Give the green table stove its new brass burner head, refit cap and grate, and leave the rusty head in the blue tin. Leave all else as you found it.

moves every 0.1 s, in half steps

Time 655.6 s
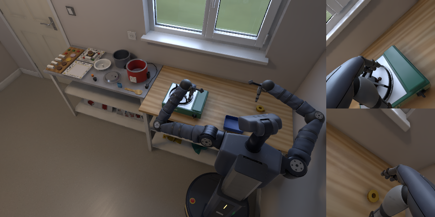C551 R668779503500600500543500590096t515488623i521606624m504606625r487607622l472604602e711740420 L546775499500600500457500410096t515512623i521394624m504394625r487393622l472396602e489779438

hold
B500500502
B500500507
B500500514
B500500521
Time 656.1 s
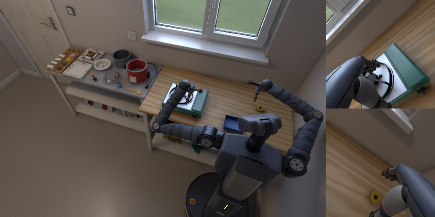C551 R664779504500600500541500591096t515488623i521606624m504606625r487607622l472604602e710740422 L542775498499600500459500409096t515512623i521394624m504394625r487393622l472396602e488779435

L497500499 B500500528
R498500501 B500500534
B500500540
B500500546
R497500499 B500500552
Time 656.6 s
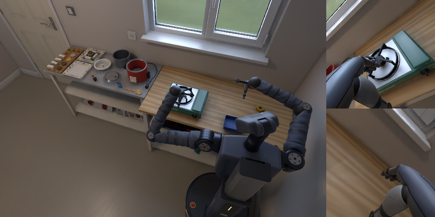C551 R645779511500600500529500596096t515488623i521606624m504606625r487607622l472604602e701740436 L525775488500600500472500404096t515512623i521394624m504394625r487393622l472396602e479779419

L497500499 B500500557
B500500562
R500498500 B500500566
B500500570
B500500574
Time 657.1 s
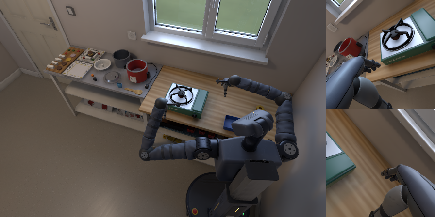C551 R609779516500600500505500600096t515488623i521606624m504606625r487607622l472604602e681740456 L497775465500600500495500400096t515512623i521394624m504394625r487393622l472396602e470779387

B500500577
R499500498 B500500579
B500500581
L501498497 B500500583
B500500584
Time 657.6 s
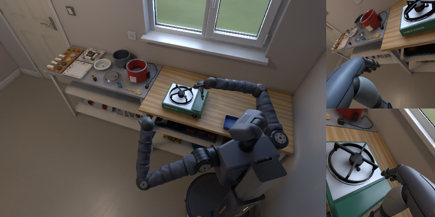C551 R558780508500600500471500596096t515488623i521606624m504606625r487607622l472604602e649740475 L470775424500600500529500404096t515512623i521394624m504394625r487393622l472396602e469779345

B500500584
B500500583
L500500500 B500500582
B500500581
B500500579
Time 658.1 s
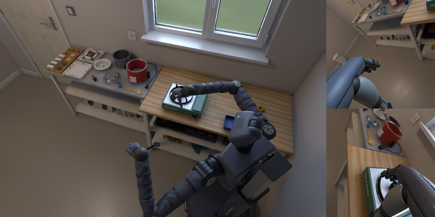C551 R519780489500600500446500584096t515488623i521606624m504606625r487607622l472604602e612740483 L458775383500600500555500416096t515512623i521394624m504394625r487393622l472396602e482779303

B500500577
B500500574
B500500570
B500500565
B500500561
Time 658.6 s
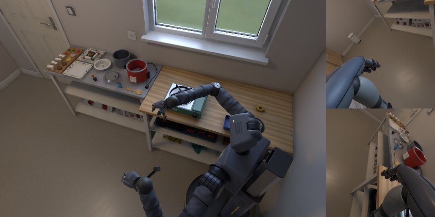C551 R485779458500600500423500564096t515488623i521606624m504606625r487607622l472604602e579740480 L459775338500600500577500436096t515512623i521394624m504394625r487393622l472396602e503779272

B500500556
L501500502 B500500551
B500500545
R501500502 B500500539
R501500504 L501498502 B500500533
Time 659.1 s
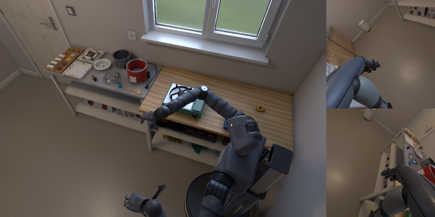C551 R472779437500600500414500550096t515488623i521606624m504606625r487607622l472604602e558740473 L465775315500600500586500450096t515512623i521394624m504394625r487393622l472396602e522779254

B500500526
B500500519
L499500503 B500500513
R501500504 L500500504 B500500507
B504500502
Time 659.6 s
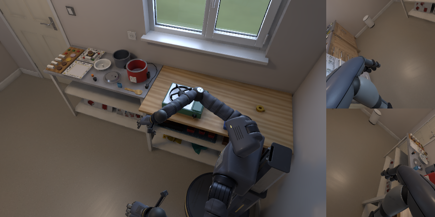C551 R467779428500600500410500545096t515488623i521606624m504606625r487607622l472604602e551740470 L468775306500600500590500456096t515512623i521394624m504394625r487393622l472396602e529779249

B513500499
B524500499
B535500499
R494504502 B545500500
B554500500
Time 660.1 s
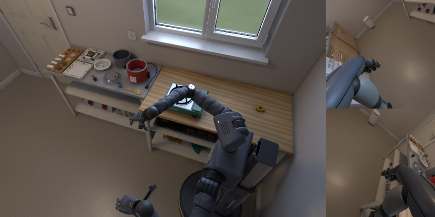C551 R454779435500600500411500545096t515488623i521606624m504606625r487607622l472604602e538740477 L455775313500600500590500455096t515512623i521394624m504394625r487393622l472396602e516779256

B560500500
B563500500
B564500500
B564500500
B561500500
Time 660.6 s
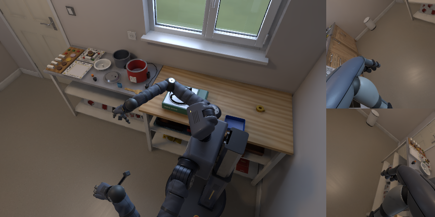C551 R420779452500600500411500545096t515488623i521606624m504606625r487607622l472604602e507740493 L421775330500600500590500455096t515512623i521394624m504394625r487393622l472396602e485779271

B556500500
B550500500
B542500500
B531500500
B520500500
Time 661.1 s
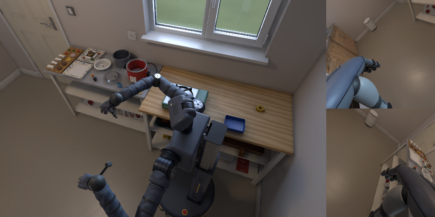C551 R399780463500600500411500545096t515488623i521606624m504606625r487607622l472604602e484740504 L400776340500600499590499455096t515512623i521394624m504394625r487393622l472396602e462779282

hold
B501500496
B499500489
B500500481
R497502503 B500500473
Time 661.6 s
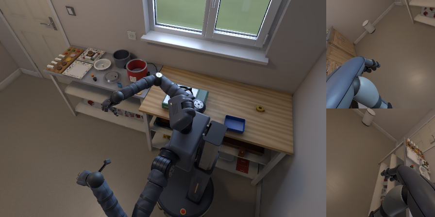C551 R401779468500600500412500548096t515488623i521606624m504606625r487607622l472604602e485740506 L398775346500600500588500452096t515512623i521394624m504394625r487393622l472396602e457779286

R500502504 L497500503 B500500465
B500500458
L503498501 B500500452
R501500502 B500500445
L499500503 B500500439
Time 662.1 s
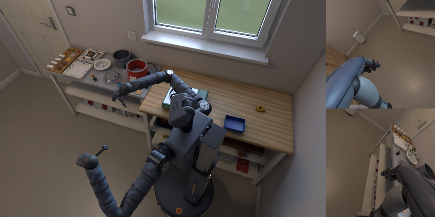C551 R416779492500600500422500563096t515488623i521606624m504606625r487607622l472604602e504740514 L391775372500600500578500437096t515512623i521394624m504394625r487393622l472396602e440778300

B500500434
B500500430
R503498501 L503498501 B500500426
B500500423
B500500420
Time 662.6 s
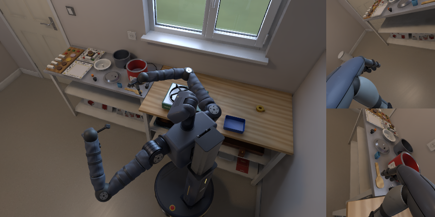C551 R447779522500600500443500582096t515488623i521606624m504606625r487607622l472604602e537740518 L389775414500600500557500418096t515512623i521394624m504394625r487393622l472396602e417778330

B500500419
B500500418
B500500418
B500500418
B500500420
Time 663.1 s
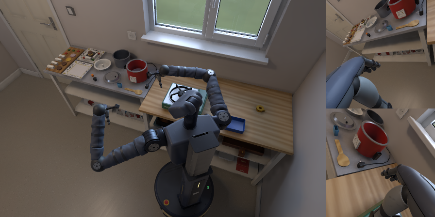C551 R490779543500600500471500596096t515488623i521606624m504606625r487607622l472604602e574740512 L401775459500600500529500404096t515512623i521394624m504394625r487393622l472396602e402778371

B500500422
B500500425
B500500429
B500500434
B500500440
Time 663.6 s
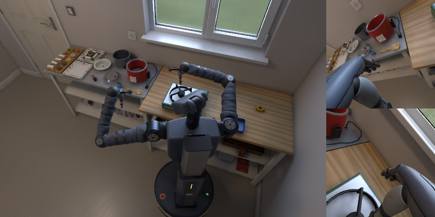C551 R527779550500600500496500600096t515488623i521606624m504606625r487607622l472604602e604740497 L421775490500600500504500400096t515512623i521394624m504394625r487393622l472396602e399778409

B500500445
L499500498 B500500451
R497500499 B500500458
B500500466
L497500499 B500500473
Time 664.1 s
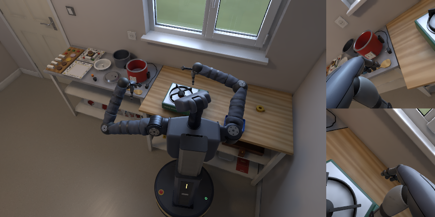C551 R556779549500600500514500599096t515488623i521606624m504606625r487607622l472604602e621740484 L440775510500600500486500401096t515512623i521394624m504394625r487393622l472396602e404778433

B500500481
B500500489
R498500501 L499500498
hold
hold
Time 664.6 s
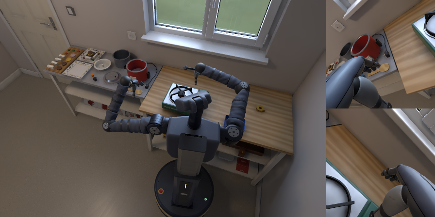C551 R560779549500600500517500599096t515488623i521606624m504606625r487607622l472604602e624740480 L443775513500600500483500401096t515512623i521394624m504394625r487393622l472396602e405779438

hold
hold
hold
Li499500500m500510500r500504501
Li497500500m500534493r500524499l501512505
Li495500500m501554471r501557481l505543504
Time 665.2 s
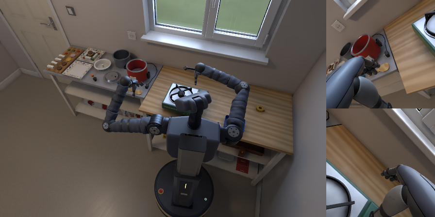C551 R560779549500600500517500599096t515488623i521606624m504606625r487607622l472604602e624740481 L443775513500600500483500401090t515512623i519394624m504420621r487411622l473404606e405779438

Li495500500m502547457r502558455l507562480
Lm501525463r502536451l505548456
Ll503520459
Lm501502493r501501490
Lm501500495r501500498l500499492
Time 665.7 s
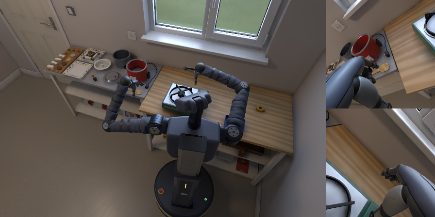C551 R560779549500600500517500599096t515488623i521606624m504606625r487607622l472604602e624740481 L443775513500600500483500401072t515512623i515395624m506457578r490461570l479462563e405779438

Lr500500498
Rr500499500 Lr500500498l500499497
Ri501500500m501500500r500480501l501492504 Lr500499496
Ri502500500m502500500r501448487l503463506
Ri502500500r502438457l507439486
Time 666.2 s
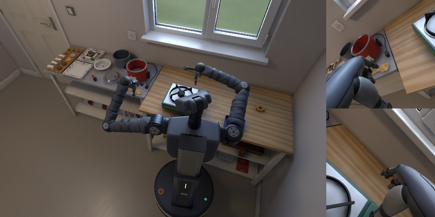C551 R560779549500600500517500599096t515488623i523605624m505606625r488565615l474577609e624740480 L443775513500600500483500401072t515512623i515395624m507456575r490460566l479461559e405779438

Rr502460448l506448460
Rr502488463l504475456
Rr501499488l500497472
Rr500500498l500500492
Rr500500498l501500498
Rr500500498l501500498
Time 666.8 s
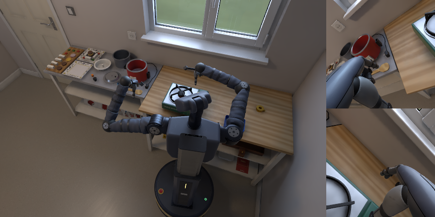C551 R560779549500600500517500599096t515488623i523606624m506606625r490540569l479538562e624740480 L443775513500600500483500401072t515512623i515395624m507456575r490460566l479461559e405779438

Rr500500498 L512502502500504500500
Rr500500498 L532506504502512499500
Rl500501499 L556510510504520499500
L580514515506530498500
L592516519507534497500
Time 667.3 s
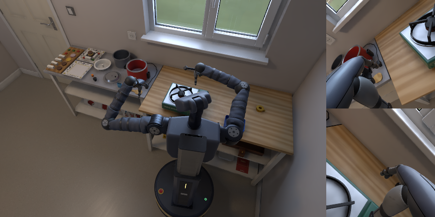C551 R560779549500600500517500599096t515488623i523606624m506606625r490540566l479539559e624740481 L457778515501600503465503406072t515512623i515395624m507456575r490460566l479461559e405775439

L598516519507536497500
L597518517507538497500
L598518519507538495500
L598518519506536493500
L598518519506536493500e525388542
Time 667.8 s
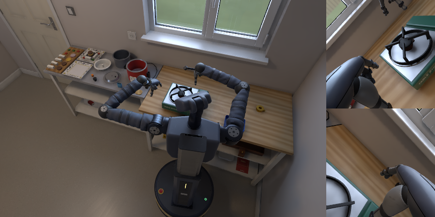C551 R560779549500600500517500599096t515488623i523606624m506606625r490540566l479539559e624740481 L483783521505600507436509424072t515512623i515395624m507456575r490460566l479461559e405750445

L599518521506538493500e534402553
L599518521506538493500e546420566
L597518521506536493500e551440572
L596518519503536492500
L587516517503532492500
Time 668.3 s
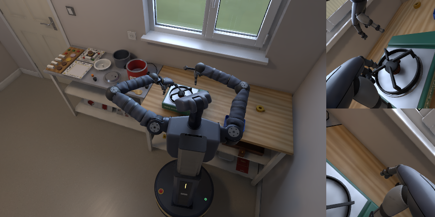C551 R560779549500600500517500599096t515488623i523606624m506606625r490540566l479539559e624740481 L510788526513599507414514451072t515512623i515395624m507456575r490460566l479461559e418730464

L566512514504524494500
L542506509502516495500
L519502503
hold
hold
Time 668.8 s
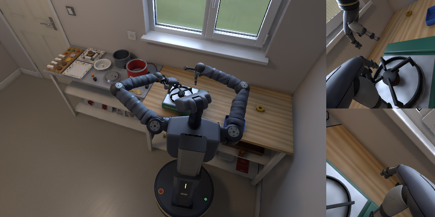C551 R560779549500600500517500599096t515488623i523606624m506606625r490540566l479539559e624740481 L517789528516598507410517459072t515512623i515395624m507456575r490460566l479461559e423729472

hold
hold
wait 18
L501520497
L501542497501502502500
L499548498
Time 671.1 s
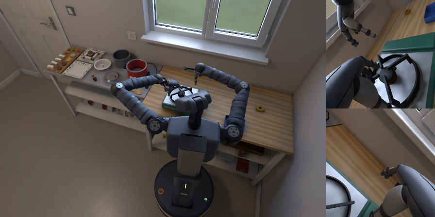C551 R560779549500600500517500599096t515488623i523606624m506606625r490540566l479539559e624740481 L517794527516599507410517460072t515512623i515395624m507456575r490460566l479461559e424730473

L500544500
L500532500
L500518500
L500508500
hold
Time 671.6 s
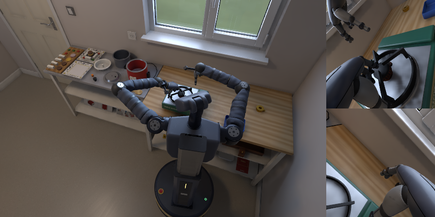C551 R560779549500600500517500599096t515488623i523606624m506606625r490540566l479539559e624740481 L517801527515599507410517460072t515512623i515395624m507456575r490460566l479461559e425732475

L500500500
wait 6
L501500502t500496501i500510502
Lt500488502i500518502
Lt500489501
Lt500488500i500510500
Li500496500
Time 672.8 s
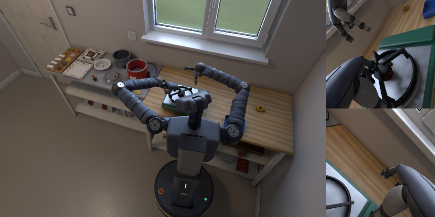C551 R560780549500600500517500599096t515488623i523606624m506606625r490540566l479539559e624740481 L518801528515599507410517460053t515501624i515410625m507456575r490460566l479461559e425732475

Lt500489501i501511500m500500498r500500499l500500499
Lt501477501i502527498m500500497r500500497l500500497
Lt501467499i503539494m500500497l501500497
Li503535495m500500497r500500497
Lt502462497i503536494m500500497r500500497l501499498
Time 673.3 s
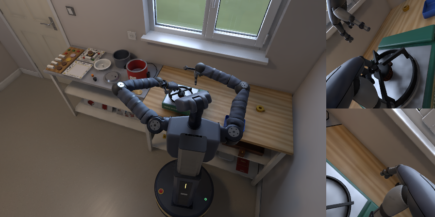C551 R560779549500600500517500599096t515488623i523606624m506606625r490540566l479539559e624740481 L518801528515599507410516460051t515500625i515412626m507456571r490460562l479461556e425732475

L498500501501500497500m500500497l500500498
L500500500m500500497r500500497l500500498
Lm500500497l500500498
Rt500504501i500493501m500496500 L500498500m500500497r500499497l500499498
Rt500512501i500486501m500488500 L500486500
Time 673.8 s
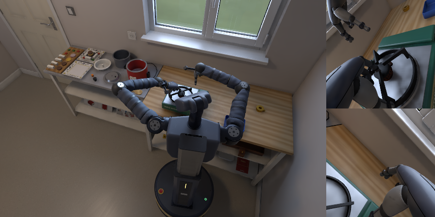C551 R560780549500600500517500599096t515490624i523600625m506604625r490540566l479539559e624740481 L517801528515599507410516460051t515500625i516412626m507456566r490459558l479460553e425732475

Rm500488500 L498470501m500500497r500499498l500499498
Rt500506500i501496500m500495500 L485450506
Rt500504500i501499500m500495500 L467438513
Rt500506501i500497500m500497500r500500499 L443444525501498497500m500499499r499499499l500499499
R495500498t500502500i500499500r500501500 L425462534
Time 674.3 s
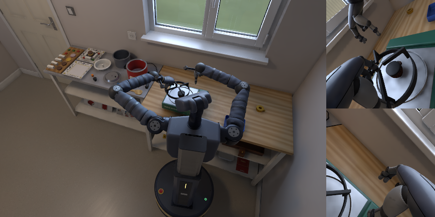C551 R560779549500600500517500599073t515503625i524591625m506592625r490540566l479539559e624740481 L508789532516599507410517459051t515500625i516412626m507455563r490458556l478458551e420733470

R478508489500494500500 L416478538
R456518477500490500500 L415486541
R436528463500484500500 L415490541
R419534455500480500500 L414496539
R414536453500480500500 L416498538502498499500
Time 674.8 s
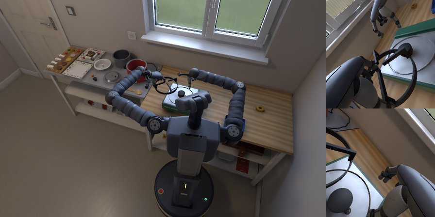C551 R544786540500600500504500600075t515502624i524591625m506592625r490541566l479539559e619742483 L485787543516598507411517459051t515500625i516412626m507455563r490458556l478458551e414741465

R416534456500480500500 L422500536t503462497r500499499
R432528465500484500500 L438500529
R453520474498488501500 L458500519
R479510485 L480496510
R495502493
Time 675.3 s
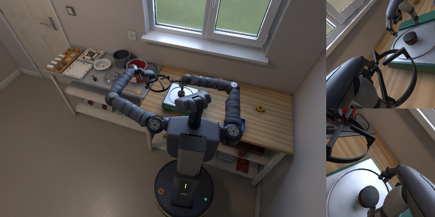C551 R530792533500600499493501600075t515502624i524591625m506592625r490541566l479539559e610745485 L472787549516598507411517458051t515500625i516412626m507455563r490457555l478458550e414743464

L502496499501500497500
R502498499
hold
hold
hold
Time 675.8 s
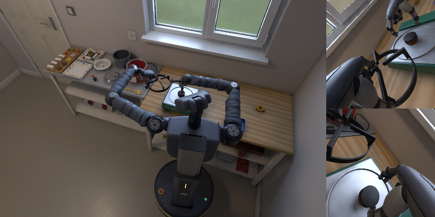C551 R530792533500600499493501600075t515502624i524591625m506592625r490541566l479539559e610745485 L472788549516598508411518458051t515500625i516412626m507455563r490457555l478458550e414743464

L503494497
R504498499 L503494497t504462497
hold
hold
hold
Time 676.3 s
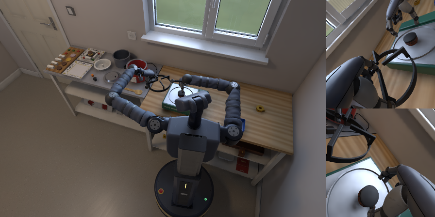C551 R531792533500600499493501600075t515502624i524591625m506592625r490541566l479539559e611745485 L472787549516598508411518458051t517500625i516413626m507455563r490457555l478458550e414743464

R500520500503500501500
R500540500
R500546500 Lt501462496
R500542500t500505500i500496500m501496500
R501532497t500513500i500488500m501488500
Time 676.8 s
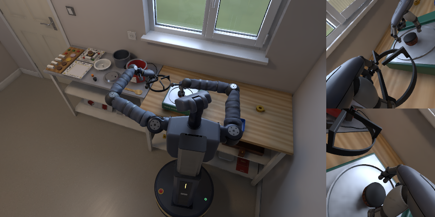C551 R531802534500600500493500600070t515505624i524589626m506589625r490541566l479539559e611749486 L472787549516598508411518458051t517500625i516412626m507455563r490457555l478458550e414743464

R501520497m500488500
Rt500511500i500489500m500488500
Rt500504500i500499500m500499500r500500499
Rt501513499i499496500m500497499r500500497l500500498
Rt501522497i499492499m500493498
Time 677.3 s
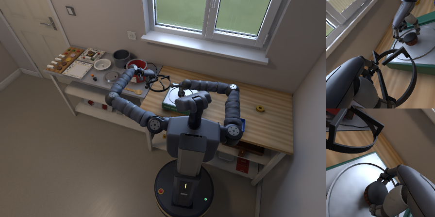C551 R531803533500600500493500600053t515513624i524581626m506581625r490541564l479540558e611751486 L472787549516598508411518458051t517500625i516412626m507455563r490457555l478458550e414743464

R500498500i499491499m500491498r500500497l501500497
R500486500t501522496i499487498m500488497r500500497
R503472503t502522496r500500497l501500498 Lt500462497
R514464524r500500497l500500498
R529466551r500500497l500500498
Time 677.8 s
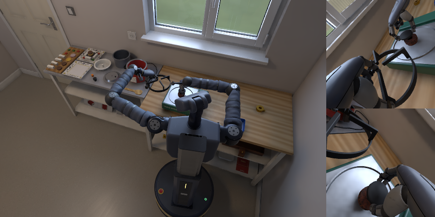C551 R533798537500600500493500600052t515513624i524580625m507581625r490540560l479540555e611748486 L472787549516598508411518458051t516500625i516413626m507455563r490457555l478458550e414743464

R542482573500498500500 L502496499
R550498586r500501497l500501498
R551508589500498500500
R551512589
R550512588r499501499l500501499
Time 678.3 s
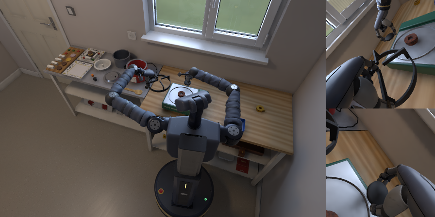C551 R545799559500600499491501600052t515513624i524580625m507581625r491541557l479541552e612751486 L473787549516598508411518458051t515500625i516413626m507455563r490457555l478458550e414743464

R550514586502498499500
R546528583
R541548576r500501499
R531570556
R521584537502498499500
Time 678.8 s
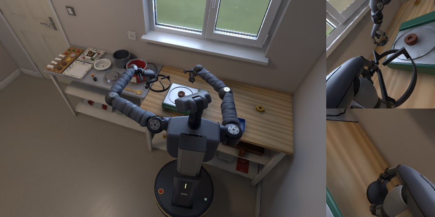C551 R556810580500600499491501600052t515513624i524580625m507581625r490542556l478541551e602760488 L472787549516598508411518458051t515500625i516413626m507455563r490457555l478458550e414743464

R510582520
R503572507
R498552501
R500534500t502517498i499491499m500492499
R500518500t501506500i500497500m500497500
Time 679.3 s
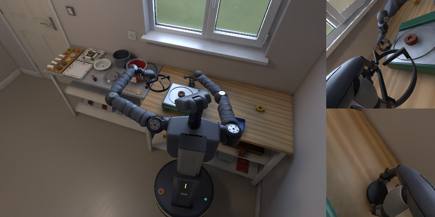C551 R558828583501600500490500599053t515513624i524580625m507581625r490542556l478541551e596769487 L472787549516598508411518458051t515500625i516413626m507455563r490457555l478458550e414743464

R499510498t500499500i500501500m500501500
Rt500498500i500502500m500502500
Rt500497500i500503500m500503500
Rt500496500i500504500m500504500
Rt500491500i500509500m500508500r500500503l500499502 Lt503462497
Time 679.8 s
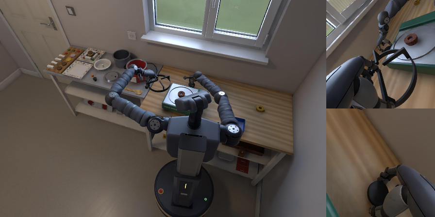C551 R558829583501600500490500599060t515509625i524584625m507584625r490542556l478541551e596770487 L472787549516598508411518458051t515500625i516413626m507455563r490457555l478458550e414743464

Ri499508500m500509500r500499504l501498506
Rt500495500m500508500r500498507l500498505
R501492497t500499500m500502500r500500504
R501474497r500501503l500500502
R499452498500498500500r500500502
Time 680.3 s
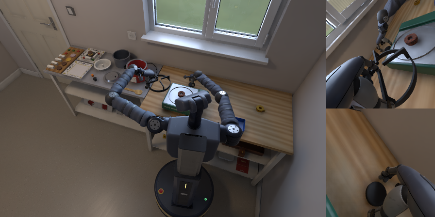C551 R558825583501600500490500599075t515502625i523592625m507592625r490542563l478539558e597769487 L473787549516598508411518458051t516500625i516413626m507455563r490457555l478458550e414743464

R498430494498492501500m500499500l501500502
R495412487499486503500r500499501
R488404475500482500500r500499501
R479406459500480500500r500499501l500500501
R470416441500480500500r500500501
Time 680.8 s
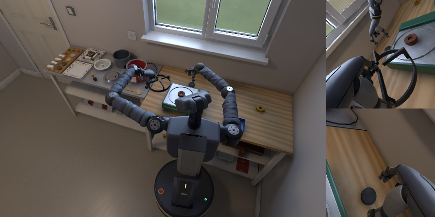C551 R555804578500600500477500597075t515502625i523592625m507592625r490540565l479539559e606757487 L473787549516598508411518458051t516500625i516413626m507455563r490457555l478458550e414743464

R462432427500480500500e546470492
R453454415498482501500e541480490
R450472408498482501500e539486489
R449484404498480501500
R448496402498480501500
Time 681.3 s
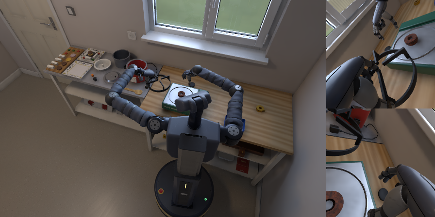C551 R541792552500600500458500591075t515502625i523592625m507592625r490540566l479539560e617751484 L473787549516598508411518458051t516500625i516413626m507455563r490457555l478458550e414743464

R447506405498482501500
R452512412498482501500
R461510430498486501500
R474508450498490501500
R488504475
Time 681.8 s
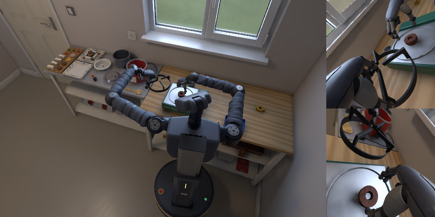C551 R531794533500600500446500584075t515502625i523592625m507592625r490540566l479539560e620751484 L472787549516598508411518458051t516500625i516413626m507455563r490457555l478458550e414743464

hold
hold
R498520501
R498542501
R500548500
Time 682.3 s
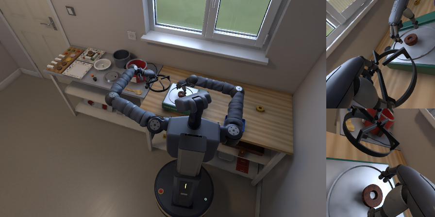C551 R530800533500600499446500584075t515502625i523592625m507592625r490540566l479539560e620753484 L472787549516598508411518458051t516500625i516413626m507455563r490457555l478458550e414743464

R500542500t500503500i500496500m500496500
R499532498t500511500i500488500m500488500
R501518497t500511500m500488500
R501508497t500510500i500489500m500488500
Rt500508500i500495500m500499500
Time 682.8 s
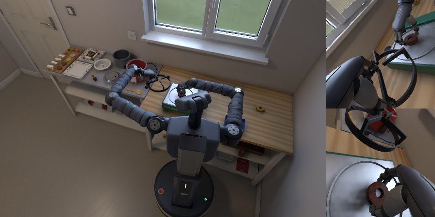C551 R530806533500600500446500584053t515512625i524580626m507581626r490540566l479539560e620757484 L472787549516598508411518458051t516500625i516413626m507455563r490457555l478458550e414743464

Rt500503500i500499500m500499500
Rt501511498i499496499m500495498r500500498l500500498
R500496500t501519497i499491499m499490498r500500497l501500497
R500476500t501520497i499490499m499489498
R506450498t501522496i499487498m500487497r500500497l501501497
R524438484501502502500r500500497
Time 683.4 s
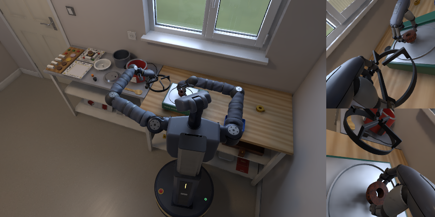C551 R531802533500600499446500584051t515513624i524579625m506579625r490540562l479539556e620755484 L472787549516598507411518458051t516500625i516413626m507455563r490457555l478458550e414743464

R546440469500504500500r500500497l500500498
R572456454500506500500r500500497l500500498
R588474445500506500500
R593490441500506500500r500501497l500501498
R592498439500506500500
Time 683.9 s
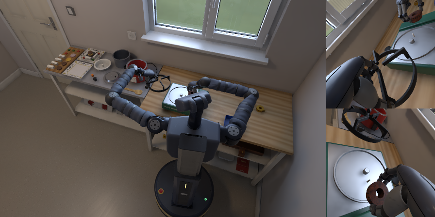C551 R552792520499600500451499587051t515513624i524578625m506579625r491541558l479541553e639750474 L473787549516598508411518458051t516500625i516413626m507455563r490457555l478458550e414743464

R594504439
R595506440499506498500t501523496r499501499l500501499
R595508440499506498500
R595510440498506501500
R592512439498506501500r500501499l500500499
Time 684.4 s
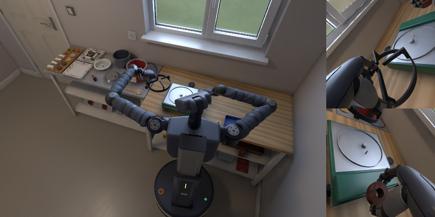C551 R578794504499600500456499590051t515513624i524578625m506579625r490542556l478542552e662753453 L473787549516598508411518458051t516500625i516413626m507455563r490457555l478458550e414743464

R592512439499506498500
R592514439499506498500
R593514441500506500500
R593516441500504500500
R590518440498504501500
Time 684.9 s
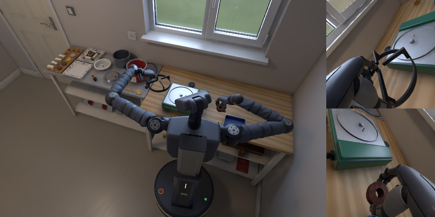C551 R603799488500600501461499592051t515513624i524578625m506579625r490543556l478542551e677757419 L473787549516598508411518458051t516500625i516413626m507455563r490457555l478458550e414743464

R590520440497506499500
R591524442499506498500
R587528443500506500500
R582534447500506500500e475500379
R562536460e478502414
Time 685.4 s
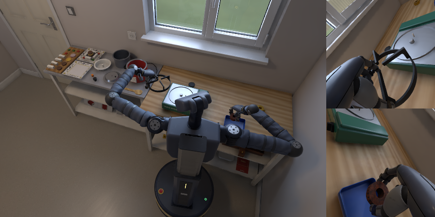C551 R625806474500600501465499594051t515513624i524578625m506579625r490543556l478542551e674758382 L473787549516598508411518458051t516500625i516413626m507455563r490457555l478458550e414743464

R538534476499504498500e486502454
R520520490
hold
R499500498
hold
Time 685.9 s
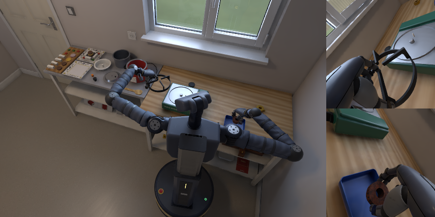C551 R630811471500600500467500594051t515513624i524578625m506579625r490543556l478542551e672759375 L473787549516598508411518458051t516500625i516413626m507455563r490457555l478458550e414743464

R499502498
R496518495
R493536492
R495544493
R499544498
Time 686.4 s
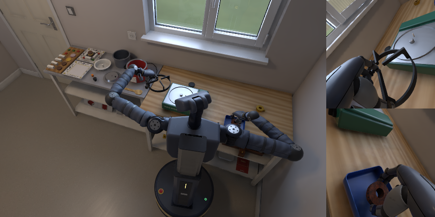C551 R629819470500600500467500594051t515513624i524578625m506579625r490543556l478542551e672758376 L473787549516598508411518458051t516500625i516413626m507455563r490457555l478458550e414743464

R502536499
R499528498t501517498i499491499m500491498
R499516498t500506500i500497500m500497500
R499508498t500499500i500501500m500501500
Rt500498500i500502500m500502500
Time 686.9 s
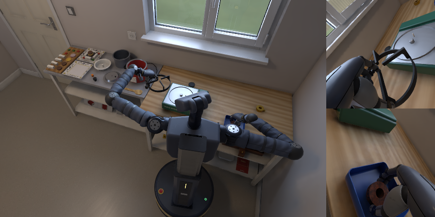C551 R629825470500600500467500594053t515512624i524579625m506580625r490543556l478542551e673758377 L473787549516598508411518458051t516500625i516413626m507455563r490457555l478458550e414743464

Rt500497500i500503500m500503500
Rt500496500i500504500m500504500
Ri500505500m500505500r500500503l500499504
Rr500499503l500499503
Rr500498507l501498506
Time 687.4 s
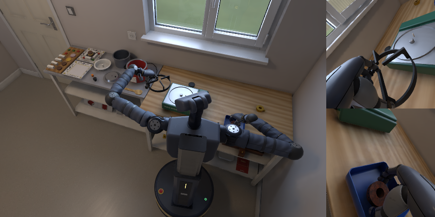C551 R629825470500600500467500594063t515507624i524585625m506586625r490542558l478541553e673758377 L473787549516598508411518458051t516500625i516413626m507455563r490457555l478458550e414743464

Rr500499504l501499503
R499500498r500500504l500500503
Rr500500502l500500502
Rr500500502
Rr500500502l501500501
Rl501500501
R500484500r500499501
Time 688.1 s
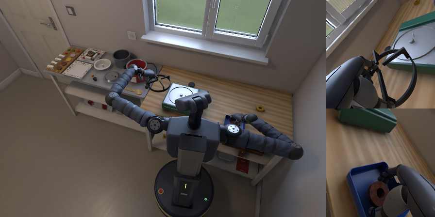C551 R629825469500600500467500594064t515507624i524586625m506586625r490541565l479539559e673758377 L473787549516598508411518458051t516500625i516413626m507455563r490457555l478458550e414743464

R500458500r500499501
R516448509501506502500t500495500i500506500m500505500
R547458526501514502500
R573474542500522500500
R587486551500528500500
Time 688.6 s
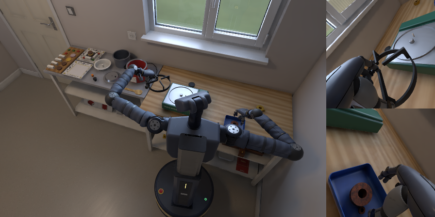C551 R638815475500600500476500597074t515502624i524591625m506591625r490540566l479539559e673758377 L472787549516598508411518458051t516500625i516413626m507455563r490457555l478458550e414743464

R593492555500530500500
R593494555500530500500
R596496556500530500500
R596500556499530498500
R595500554499530498500
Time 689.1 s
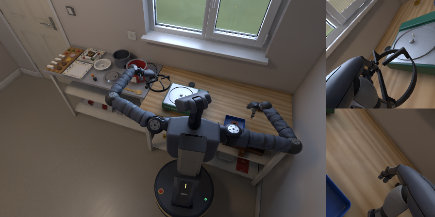C551 R661814489499600500502500600074t515502624i524591625m506591625r490540566l479539559e676759387 L472787549516598508411518458051t516500625i516413626m507455563r490457555l478458550e414743464

R595500554502530499500
R593500555502530499500
R593500555501530497500
R582502549501526497500
R564502537499520498500e503496544 Le500500500
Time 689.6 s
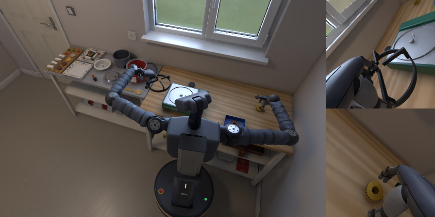C551 R689814505499600500531500595074t515502624i524591625m506591625r490540566l479539559e678761402 L473787549516598508411518458051t516500625i516413626m507455563r490457555l478458550e414743464

R539500523499514498500
R517496510
hold
hold
R499500498
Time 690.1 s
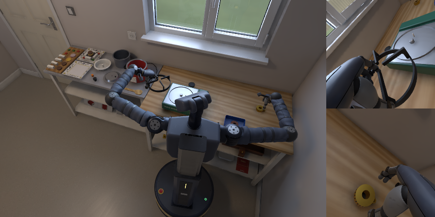C551 R694814508499600500537500593074t515502624i524591625m506591625r490540566l479539559e678760406 L473787549516598508411518458051t516500625i516413626m507455563r490457555l478458550e414743464

R493502499
R483504500502500499500
R481514501
R485528500
R493536499
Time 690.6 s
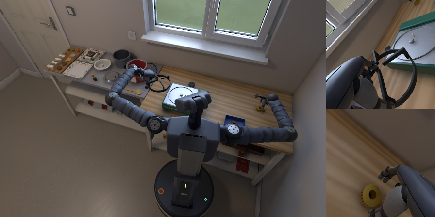C551 R690818509500600501537500593074t515502624i524591625m506591625r490540566l479539559e678760406 L472787549516598508411518458051t516500625i516413626m507455563r490457555l478458550e414743464

R497540499
R500536500t500509500i500491500m500492500
R500526500t500512500i500488500m500488500
R500514500t500512500i500488500m500488500
Rt500499500i500499500m500497500
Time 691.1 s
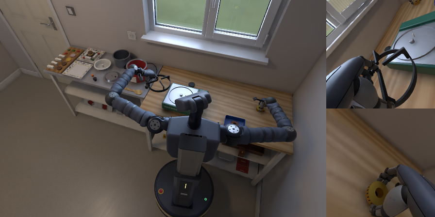C551 R690825509500600501537499593054t515512624i524581625m506581625r490540566l479539559e678761407 L473787549516598508411518458051t516500625i516413626m507455563r490457555l478458550e414743464

R501500497t501505500i499498500m500498500r500500499
Rt501514499i499495500m500495499r500500497l500500498
Rt501522497i499490499m500491498
Rt501520497m500490498r500500497l501500497
R500498500t501522496i499487498m499487497r500500497
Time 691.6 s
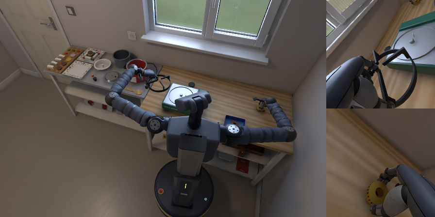C551 R690825509500600501537500593051t515514624i524580625m507580625r490540562l479539556e678761407 L473787549516598508411518458051t516500625i516413626m507455563r490457555l478458550e414743464

R500486500r500500497l501501498
R496470500r500500497l500500498
R471454503r500500497l500500498
R443446508
R419450513499502498500r500501498l500501498
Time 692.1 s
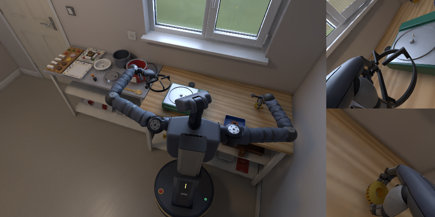C551 R682816510500600501538499593051t515514624i524579625m506580625r490540559l479540553e678760406 L473787549516598508411518458051t516500625i516413626m507455563r490457555l478458550e414743464

R405460515
R399466517500502500500
R398470515r499501499l500501499
R398472515e497492546
R396474516500502500500e495490556
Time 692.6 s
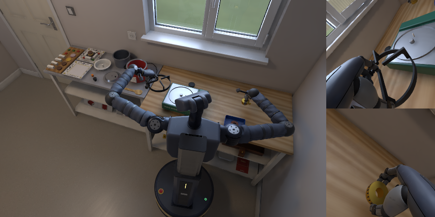C551 R654807514501600501539499592051t515514624i524579625m506580625r490541557l478542552e677759415 L473787549516598508411518458051t516500625i516413626m507455563r490457555l478458550e414743464

R396476516t501522496r500501499e486490562
R396476516e485490569
R396476516500502500500
R396478514
R396478514498502501500
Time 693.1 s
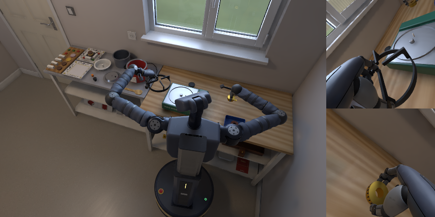C551 R628802518501600501541499591051t515514624i524579625m506580625r490542556l478542551e672757434 L473787549516598508411518458051t516500625i516413626m507455563r490457555l478458550e414743464

R396478516
R395480517
R395480517500502500500
R396480516
R396480514e434476576
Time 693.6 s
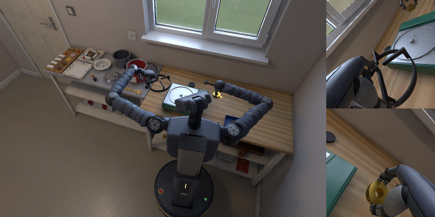C551 R597797523501600500542500591051t515514624i524579625m506580625r490542556l478542551e658754458 L473787549516598508411518458051t516500625i516413626m507455563r490457555l478458550e414743464

R396482514501502502500e426478573
R396484514
R396484516500502500500
R396484516
R394486515
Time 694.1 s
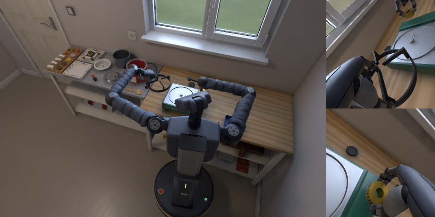C551 R571793527501600500544500590051t515514624i524579625m506580625r490542556l478542551e636749477 L473787549516598508411518458051t516500625i516413626m507455563r490457555l478458550e414743464

R394488515501502502500
R394492515t500522496m501488497r500501499l500500499e402482535
R396496516500502500500e396472527
R398502515e396482520
R404510513502502499500
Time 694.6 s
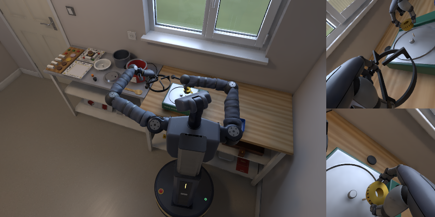C551 R539793532501600499545500589051t514513624i524579625m507580625r490543555l478542551e607744486 L472787549516598508411518458051t516500625i516413626m507455563r490457555l478458550e414743464

R428522509
R457530505
R484518502501500502500
R497504499
hold
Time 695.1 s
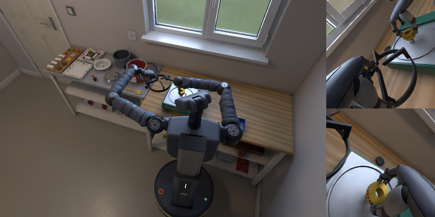C551 R530797533501600500546500589051t514513624i524578625m507580625r490543555l478542551e596747487 L473787549516598508411518458051t516500625i516413626m507455563r490457555l478458550e414743464

hold
R503506501500502500500
R503514503500504500500t502522496
R501518502
R500520500
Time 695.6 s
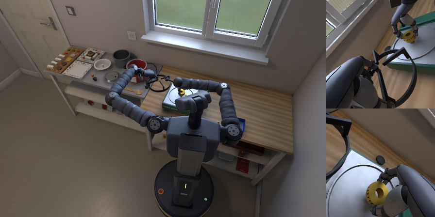C551 R530800534501600500548500588051t514513624i524578625m507580625r490543555l478542551e596748487 L473787549516598508411518458051t516500625i516413626m507455563r490457555l478458550e414743464

R501520497
R501520497
R502518499
R502514499t503523496m499488497
R499508498
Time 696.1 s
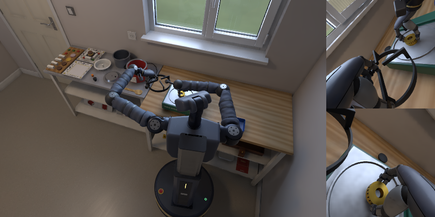C551 R530806534501600500548500588051t514513624i524578625m507579625r490543555l478542551e596751488 L472787549516598508411518458051t516500625i516413626m507455563r490457555l478458550e414743464

hold
R501500497
R502500499
Rt501517498i499492499m500491498
Rt500506500i500497500m500497500
R500498500t500499500i500501500m500501500
Rt500498500i500502500m500502500
Rt500498500i500503500m500503500
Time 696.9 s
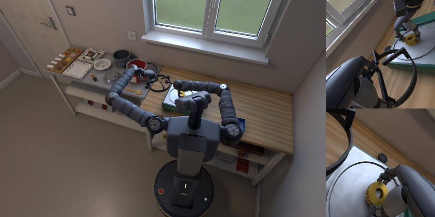C551 R530806534501600500548500588055t515511625i524580625m506581625r490543555l478542551e595751488 L472787549516598508411518458051t516500625i516413626m507455563r490457555l478458550e414743464

Rt500497500i500504500m500504500
R501498497t500491500i500510500m500510500r500499504l500499504
Rt500492500i500509500l500499503
Rt500495500r500498507l501498505
Rr500499503l500500503
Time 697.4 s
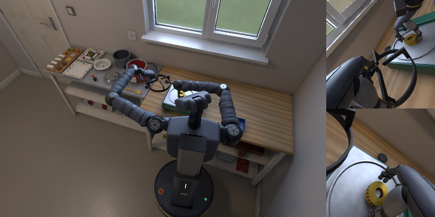C551 R530806534501600500548500588074t515502625i524591625m506591625r490541561l478540555e595751487 L472787549516598508411518458051t516500625i516413626m507455563r490457555l478458550e414743464

R500498500r500500502l500501503
R500480500r500500502l500500502
R503462501
R515458520500492500500r500500502
R529466545500484500500r500500502l501500501
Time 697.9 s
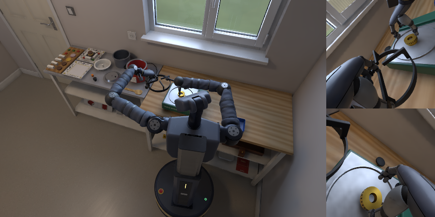C551 R532799537501600500544500590074t515502625i524591625m506591625r490541564l478540558e597748487 L472787549516598508411518458051t516500625i516413626m507455563r490457555l478458550e414743464

R540478568501478502500r500500502
R548490582501476502500
R550500586500476500500l500499501
R549504584502474499500
R549508584503474501500
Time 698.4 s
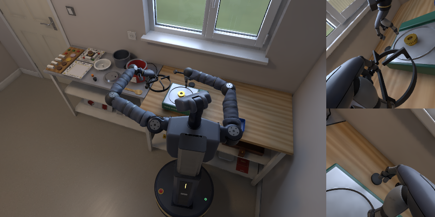C551 R543797557501600500525500597074t515502625i524591625m506591625r490541566l479539559e604748487 L472787549516598508411518458051t516500625i516413626m507455563r490457555l478458550e414743464

R549514584501476502500
R548524582501476502500
R544536577503474501500
R535554566502476499500
R526568550502478499500
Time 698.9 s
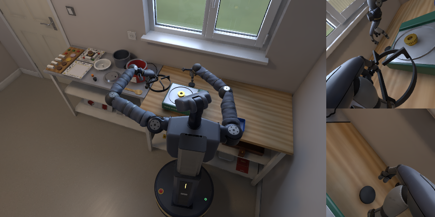C551 R556807580500600500500500600074t515502625i524591625m506591625r490541566l478539559e602757488 L473787549516598508411518458051t516500625i516413626m507455563r490457555l478458550e414743464

R516564530503480501500
R507550512501486502500
R501528502501492502500
hold
R502500499502500499500
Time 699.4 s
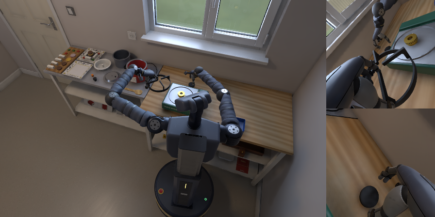C551 R558816583499600500490500600074t515502625i524591625m506591625r490541566l478539559e599764488 L473787549516598508411518458051t516500625i516413626m507455563r490457555l478458550e414743464

hold
R499502498
R499518498
R500538500499500498500
R500548500
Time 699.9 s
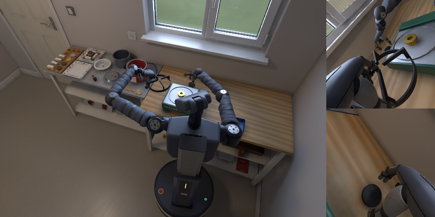C551 R558822583501600500490500600074t515502625i524591625m506591625r490541566l478539559e598766488 L473787549516598508411518458051t516500625i516413626m507455563r490457555l478458550e414743464

R500544500t500502500i500497500m500497500
R502532499t500511500i500488500m500488500
R500518500i500488500m500488500
R499508498t500510500i500488500m500488500
Rt500503500i499500500m500495500
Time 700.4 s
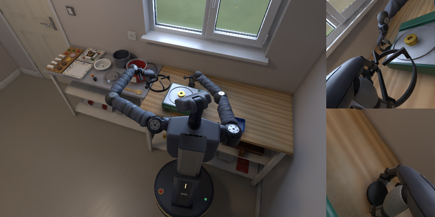C551 R558828583501600500490500600054t515510625i524579626m506579626r490541566l478539559e596770487 L472787549516598508411518458051t516500625i516413626m507455563r490457555l478458550e414743464

R502500499t501505500i499498500m500498500
Rt501515498i499494499m500495498r500500497l501501498
Rt501523497i499489499m500491498
R502488499t501521497m500491498r500500497l501500497
R501470497t501523496i499487498m500488497r500500497l500500498
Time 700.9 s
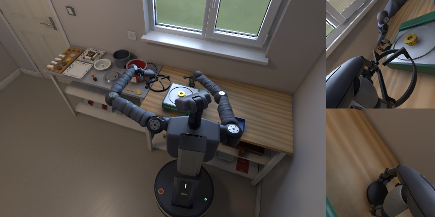C551 R558827583501600500490500600052t515512624i524579626m506579625r490540563l479540557e596769487 L472787549516598508411518458051t516500625i516413626m507455563r490457555l478458550e414743464

R499440496l500500498
R494416491r500500497l500500498
R489400478
R481400463r500500497l500501498
R471410445498500501500e541454494
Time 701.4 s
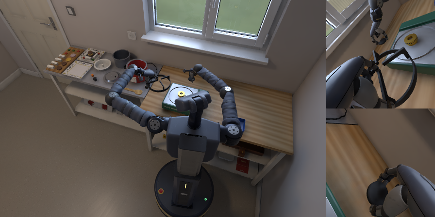C551 R555807579501600501490500600052t515512624i524579625m506579625r490540559l479540554e604758487 L472787549516598508411518458051t516500625i516413626m507455563r490457555l478458550e414743464

R463426429r500501498l500501498
R456446417
R450464408
R447480405498498501500r499501499l500501499
R446492403
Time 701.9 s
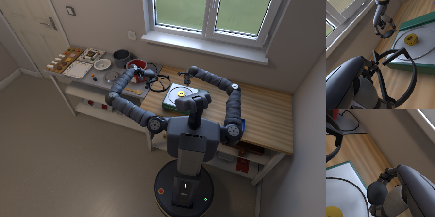C551 R542793554500600500490500599052t515512624i524579625m506579625r490542557l478542552e613749485 L473787549516598508411518458051t516500625i516413626m507455563r490457555l478458550e414743464

R446504403
R449510406r500501499
R459508424
R471506443
R483502468
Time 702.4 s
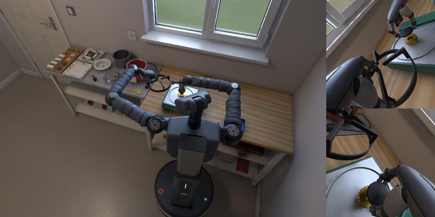C551 R531796534500600500490500599052t515512624i524579625m506579625r490543556l478542551e612747485 L472787549516598508411518458051t516500625i516413626m507455563r490457555l478458550e414743464

hold
hold
hold
R500510500
R498522501
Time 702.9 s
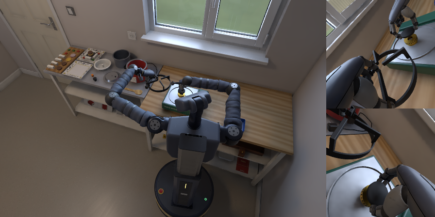C551 R530797533500600499490501599052t515512624i524579625m506579625r490543556l478542551e611747485 L473787549516598508411518458051t516500625i516413626m507455563r490457555l478458550e414743464

R498526501
R500522500
R502518499
R502516499t501517498i499491499m499491498
R501512497t500506500i500497500m500497500
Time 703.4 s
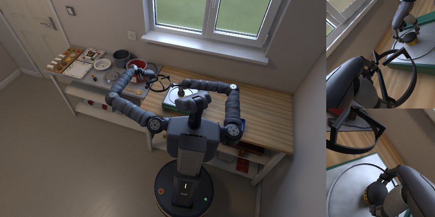C551 R530803534500600499490501599052t515512624i524579625m506579625r490543556l478542551e611750486 L473787549516598508411518458051t516500625i516413626m507455563r490457555l478458550e414743464

R499506498t500499500i500501500m500501500
Rt500498500i500502500m500502500
Rt500498500i500504500m500503500
Rt500497500i500504500m500504500
R502500499t501491500i500510500m500510500r500500503l501498502
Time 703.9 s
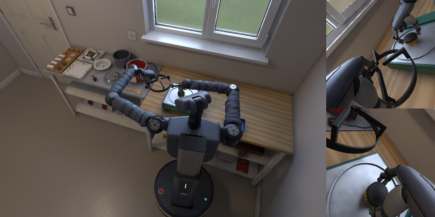C551 R530804534500600499490501599061t514507624i524584626m506583625r490543556l478542551e611751486 L472787549516598508411518458051t516500625i516413626m507455563r490457555l478458550e414743464

Rt501494500r500499504l500499503
Rr500498507l500498505
Rr500499504l500499504
R502500499r500500504
Rr500500502l501500502
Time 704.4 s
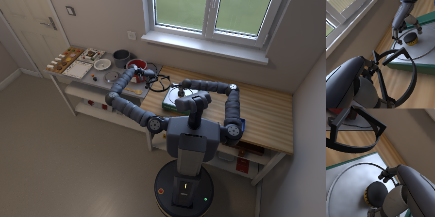C551 R530804534500600499490501599074t515502624i524591626m506591625r490541563l478539557e611751486 L472787549516598508411518458051t516500625i516413626m507455563r490457555l478458550e414743464

Rr500500502
Rr500500502l500500502
hold
R502488499r500499501l500500501e500500500
R502468499e504494499
R513454490t500492500i500508500m500508500e513478495 L510496494
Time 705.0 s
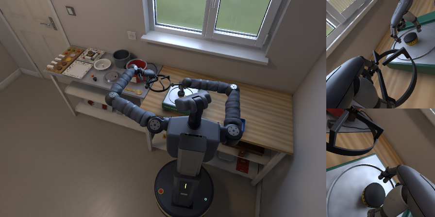C551 R531800534500600499489501599075t515502624i524591626m506591625r490540566l478539559e611750486 L473787549516598508411518458051t516500625i516413626m507455563r490457555l478458550e414743464

R534454473e538472487 L530496484
R556458456503500501500e563476479 L552494473
R573464447m500502500e581484472 L573492466
R581470444 L585494459
R582474441 L586496457500502500500
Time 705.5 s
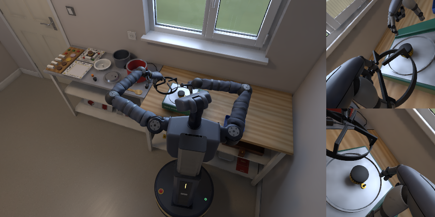C551 R546790523499600501490499599090t515494624i524599625m506599625r490540566l478539559e628745480 L488787542516598508411518458051t516500625i516413626m507455563r490457555l478458550e414741464

R579476440 L585496459
R579478440 L587500459
R582478441 L585502459
R580480442500498500500 L583506460
R570482448 L568510466501502497500
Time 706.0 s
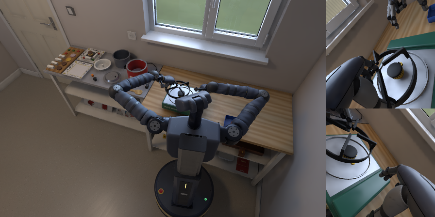C551 R568784507499600501489499599090t515494624i524599625m506599625r490540566l478539559e651743464 L511788531516599507410517459051t516500625i516413626m507455563r490457555l478458550e420732470

R553488461 L546516475
R530492477 L524514486
R510496492 L509506494
L500500500
R500500500
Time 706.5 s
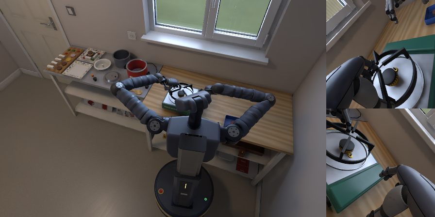C551 R576783502499600501489499599090t515494624i524599625m506599625r490540566l478539559e658743457 L518791528516598507410518460051t516500625i516413626m507455563r490457555l478458550e424729473

hold
hold
hold
L498496501
hold
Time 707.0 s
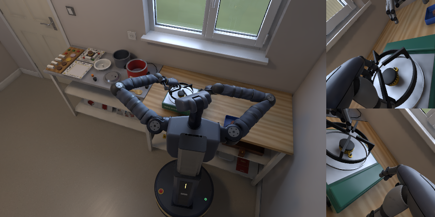C551 R576783502499600501489499599090t515494624i524599625m506599625r490540566l478539559e658743457 L518791528516598507410518460051t516500625i516413626m507455563r490457555l478458550e424729473

hold
hold
L501514497
L501530497
L499534498
L500526500
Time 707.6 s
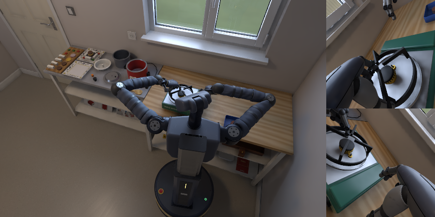C551 R576783502499600501489499599090t515494624i524599625m506599625r490540566l478539559e658743457 L518797528516598507410518460051t516500625i516413626m507455563r490457555l478458550e424730474

L500522500
L502520499500500500500t502471499i501527497
L499516498t500490501i500509500
L500506500t500501500i500499500
L499504498t500502500i501498500
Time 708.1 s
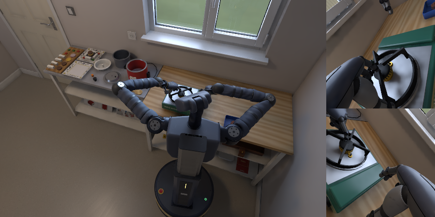C551 R576783501499600501489499599090t515494624i524599625m506599625r490540566l478539559e658743457 L518801528516599507410517460053t516502625i515411625m507455563r490457555l478458550e425731475

Lt500503500i501497500
Lt500503500i500497500
Lt500506500i500490500m500501505r500501504l500502504
Lt499503500m500501506l500501503
Lt499500500i500495500m500500506r500502506l501502505
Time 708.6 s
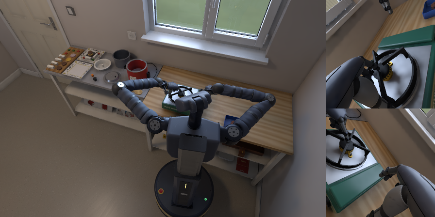C551 R576783501499600501489499599090t515494624i524599625m506599625r490540566l478539559e658743457 L518802528516598507410518460064t516508624i515401626m507456565r490458558l478459553e425732475

Lm500500506r500501503l501501502
L500498500m500500505l500500502
L500478500r500500502l500500502
L500452500m500500502
L491438495500500504500r500500502
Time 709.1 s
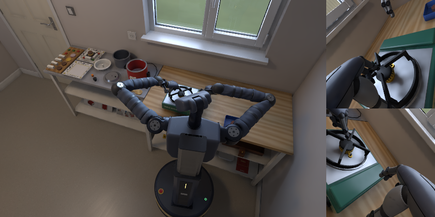C551 R576783502499600501489499599090t515494624i524599625m506599625r490540566l478539559e658743457 L518799528516598507410518460063t515507625i516401626m507456573r490459563l478460557e424731474

L480438489497500508500r500500502l500500502
L467438481494500511500r500500502
L456436477493500514500r500500502
L451440474494500513500l501500501
L451446474494502513500
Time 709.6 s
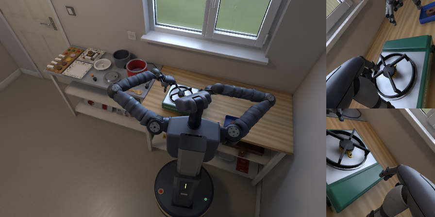C551 R576783501499600501489499599090t515494624i524599625m506599625r490540566l478539559e658743457 L508780523506600503409507459063t515506625i516401626m507456574r490459566l478460559e419727465

L459456480494502511500
L472468485497500508500
L486484493498500505500
L495496498
hold
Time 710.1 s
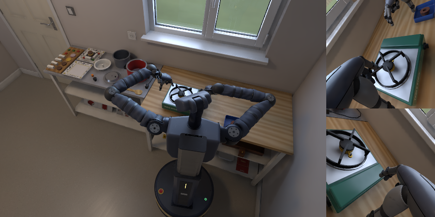C551 R576783501499600501489499599090t515494624i524599625m506599625r490540566l478539559e658743457 L501773519500600500409500460063t515506625i516401626m507456574r490459566l479461560e417727460

L500500500
hold
hold
hold
hold
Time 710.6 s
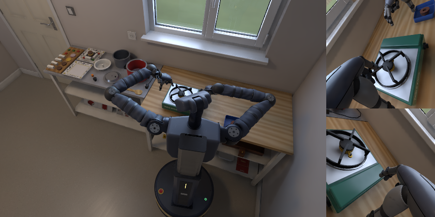C551 R576783501499600501489499599090t515494624i524599625m506599625r490540566l478539559e658743457 L501773519500600500408500460063t515506625i516401626m507456574r490459566l479461560e417727460

hold
hold
hold
hold
hold
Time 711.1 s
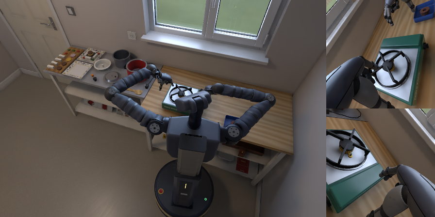C551 R576783501499600501489499599090t515494624i524599625m506599625r490540566l478539559e658743457 L501773519500600500408500460063t515506625i516401626m507456574r490459566l479461560e417727461

done
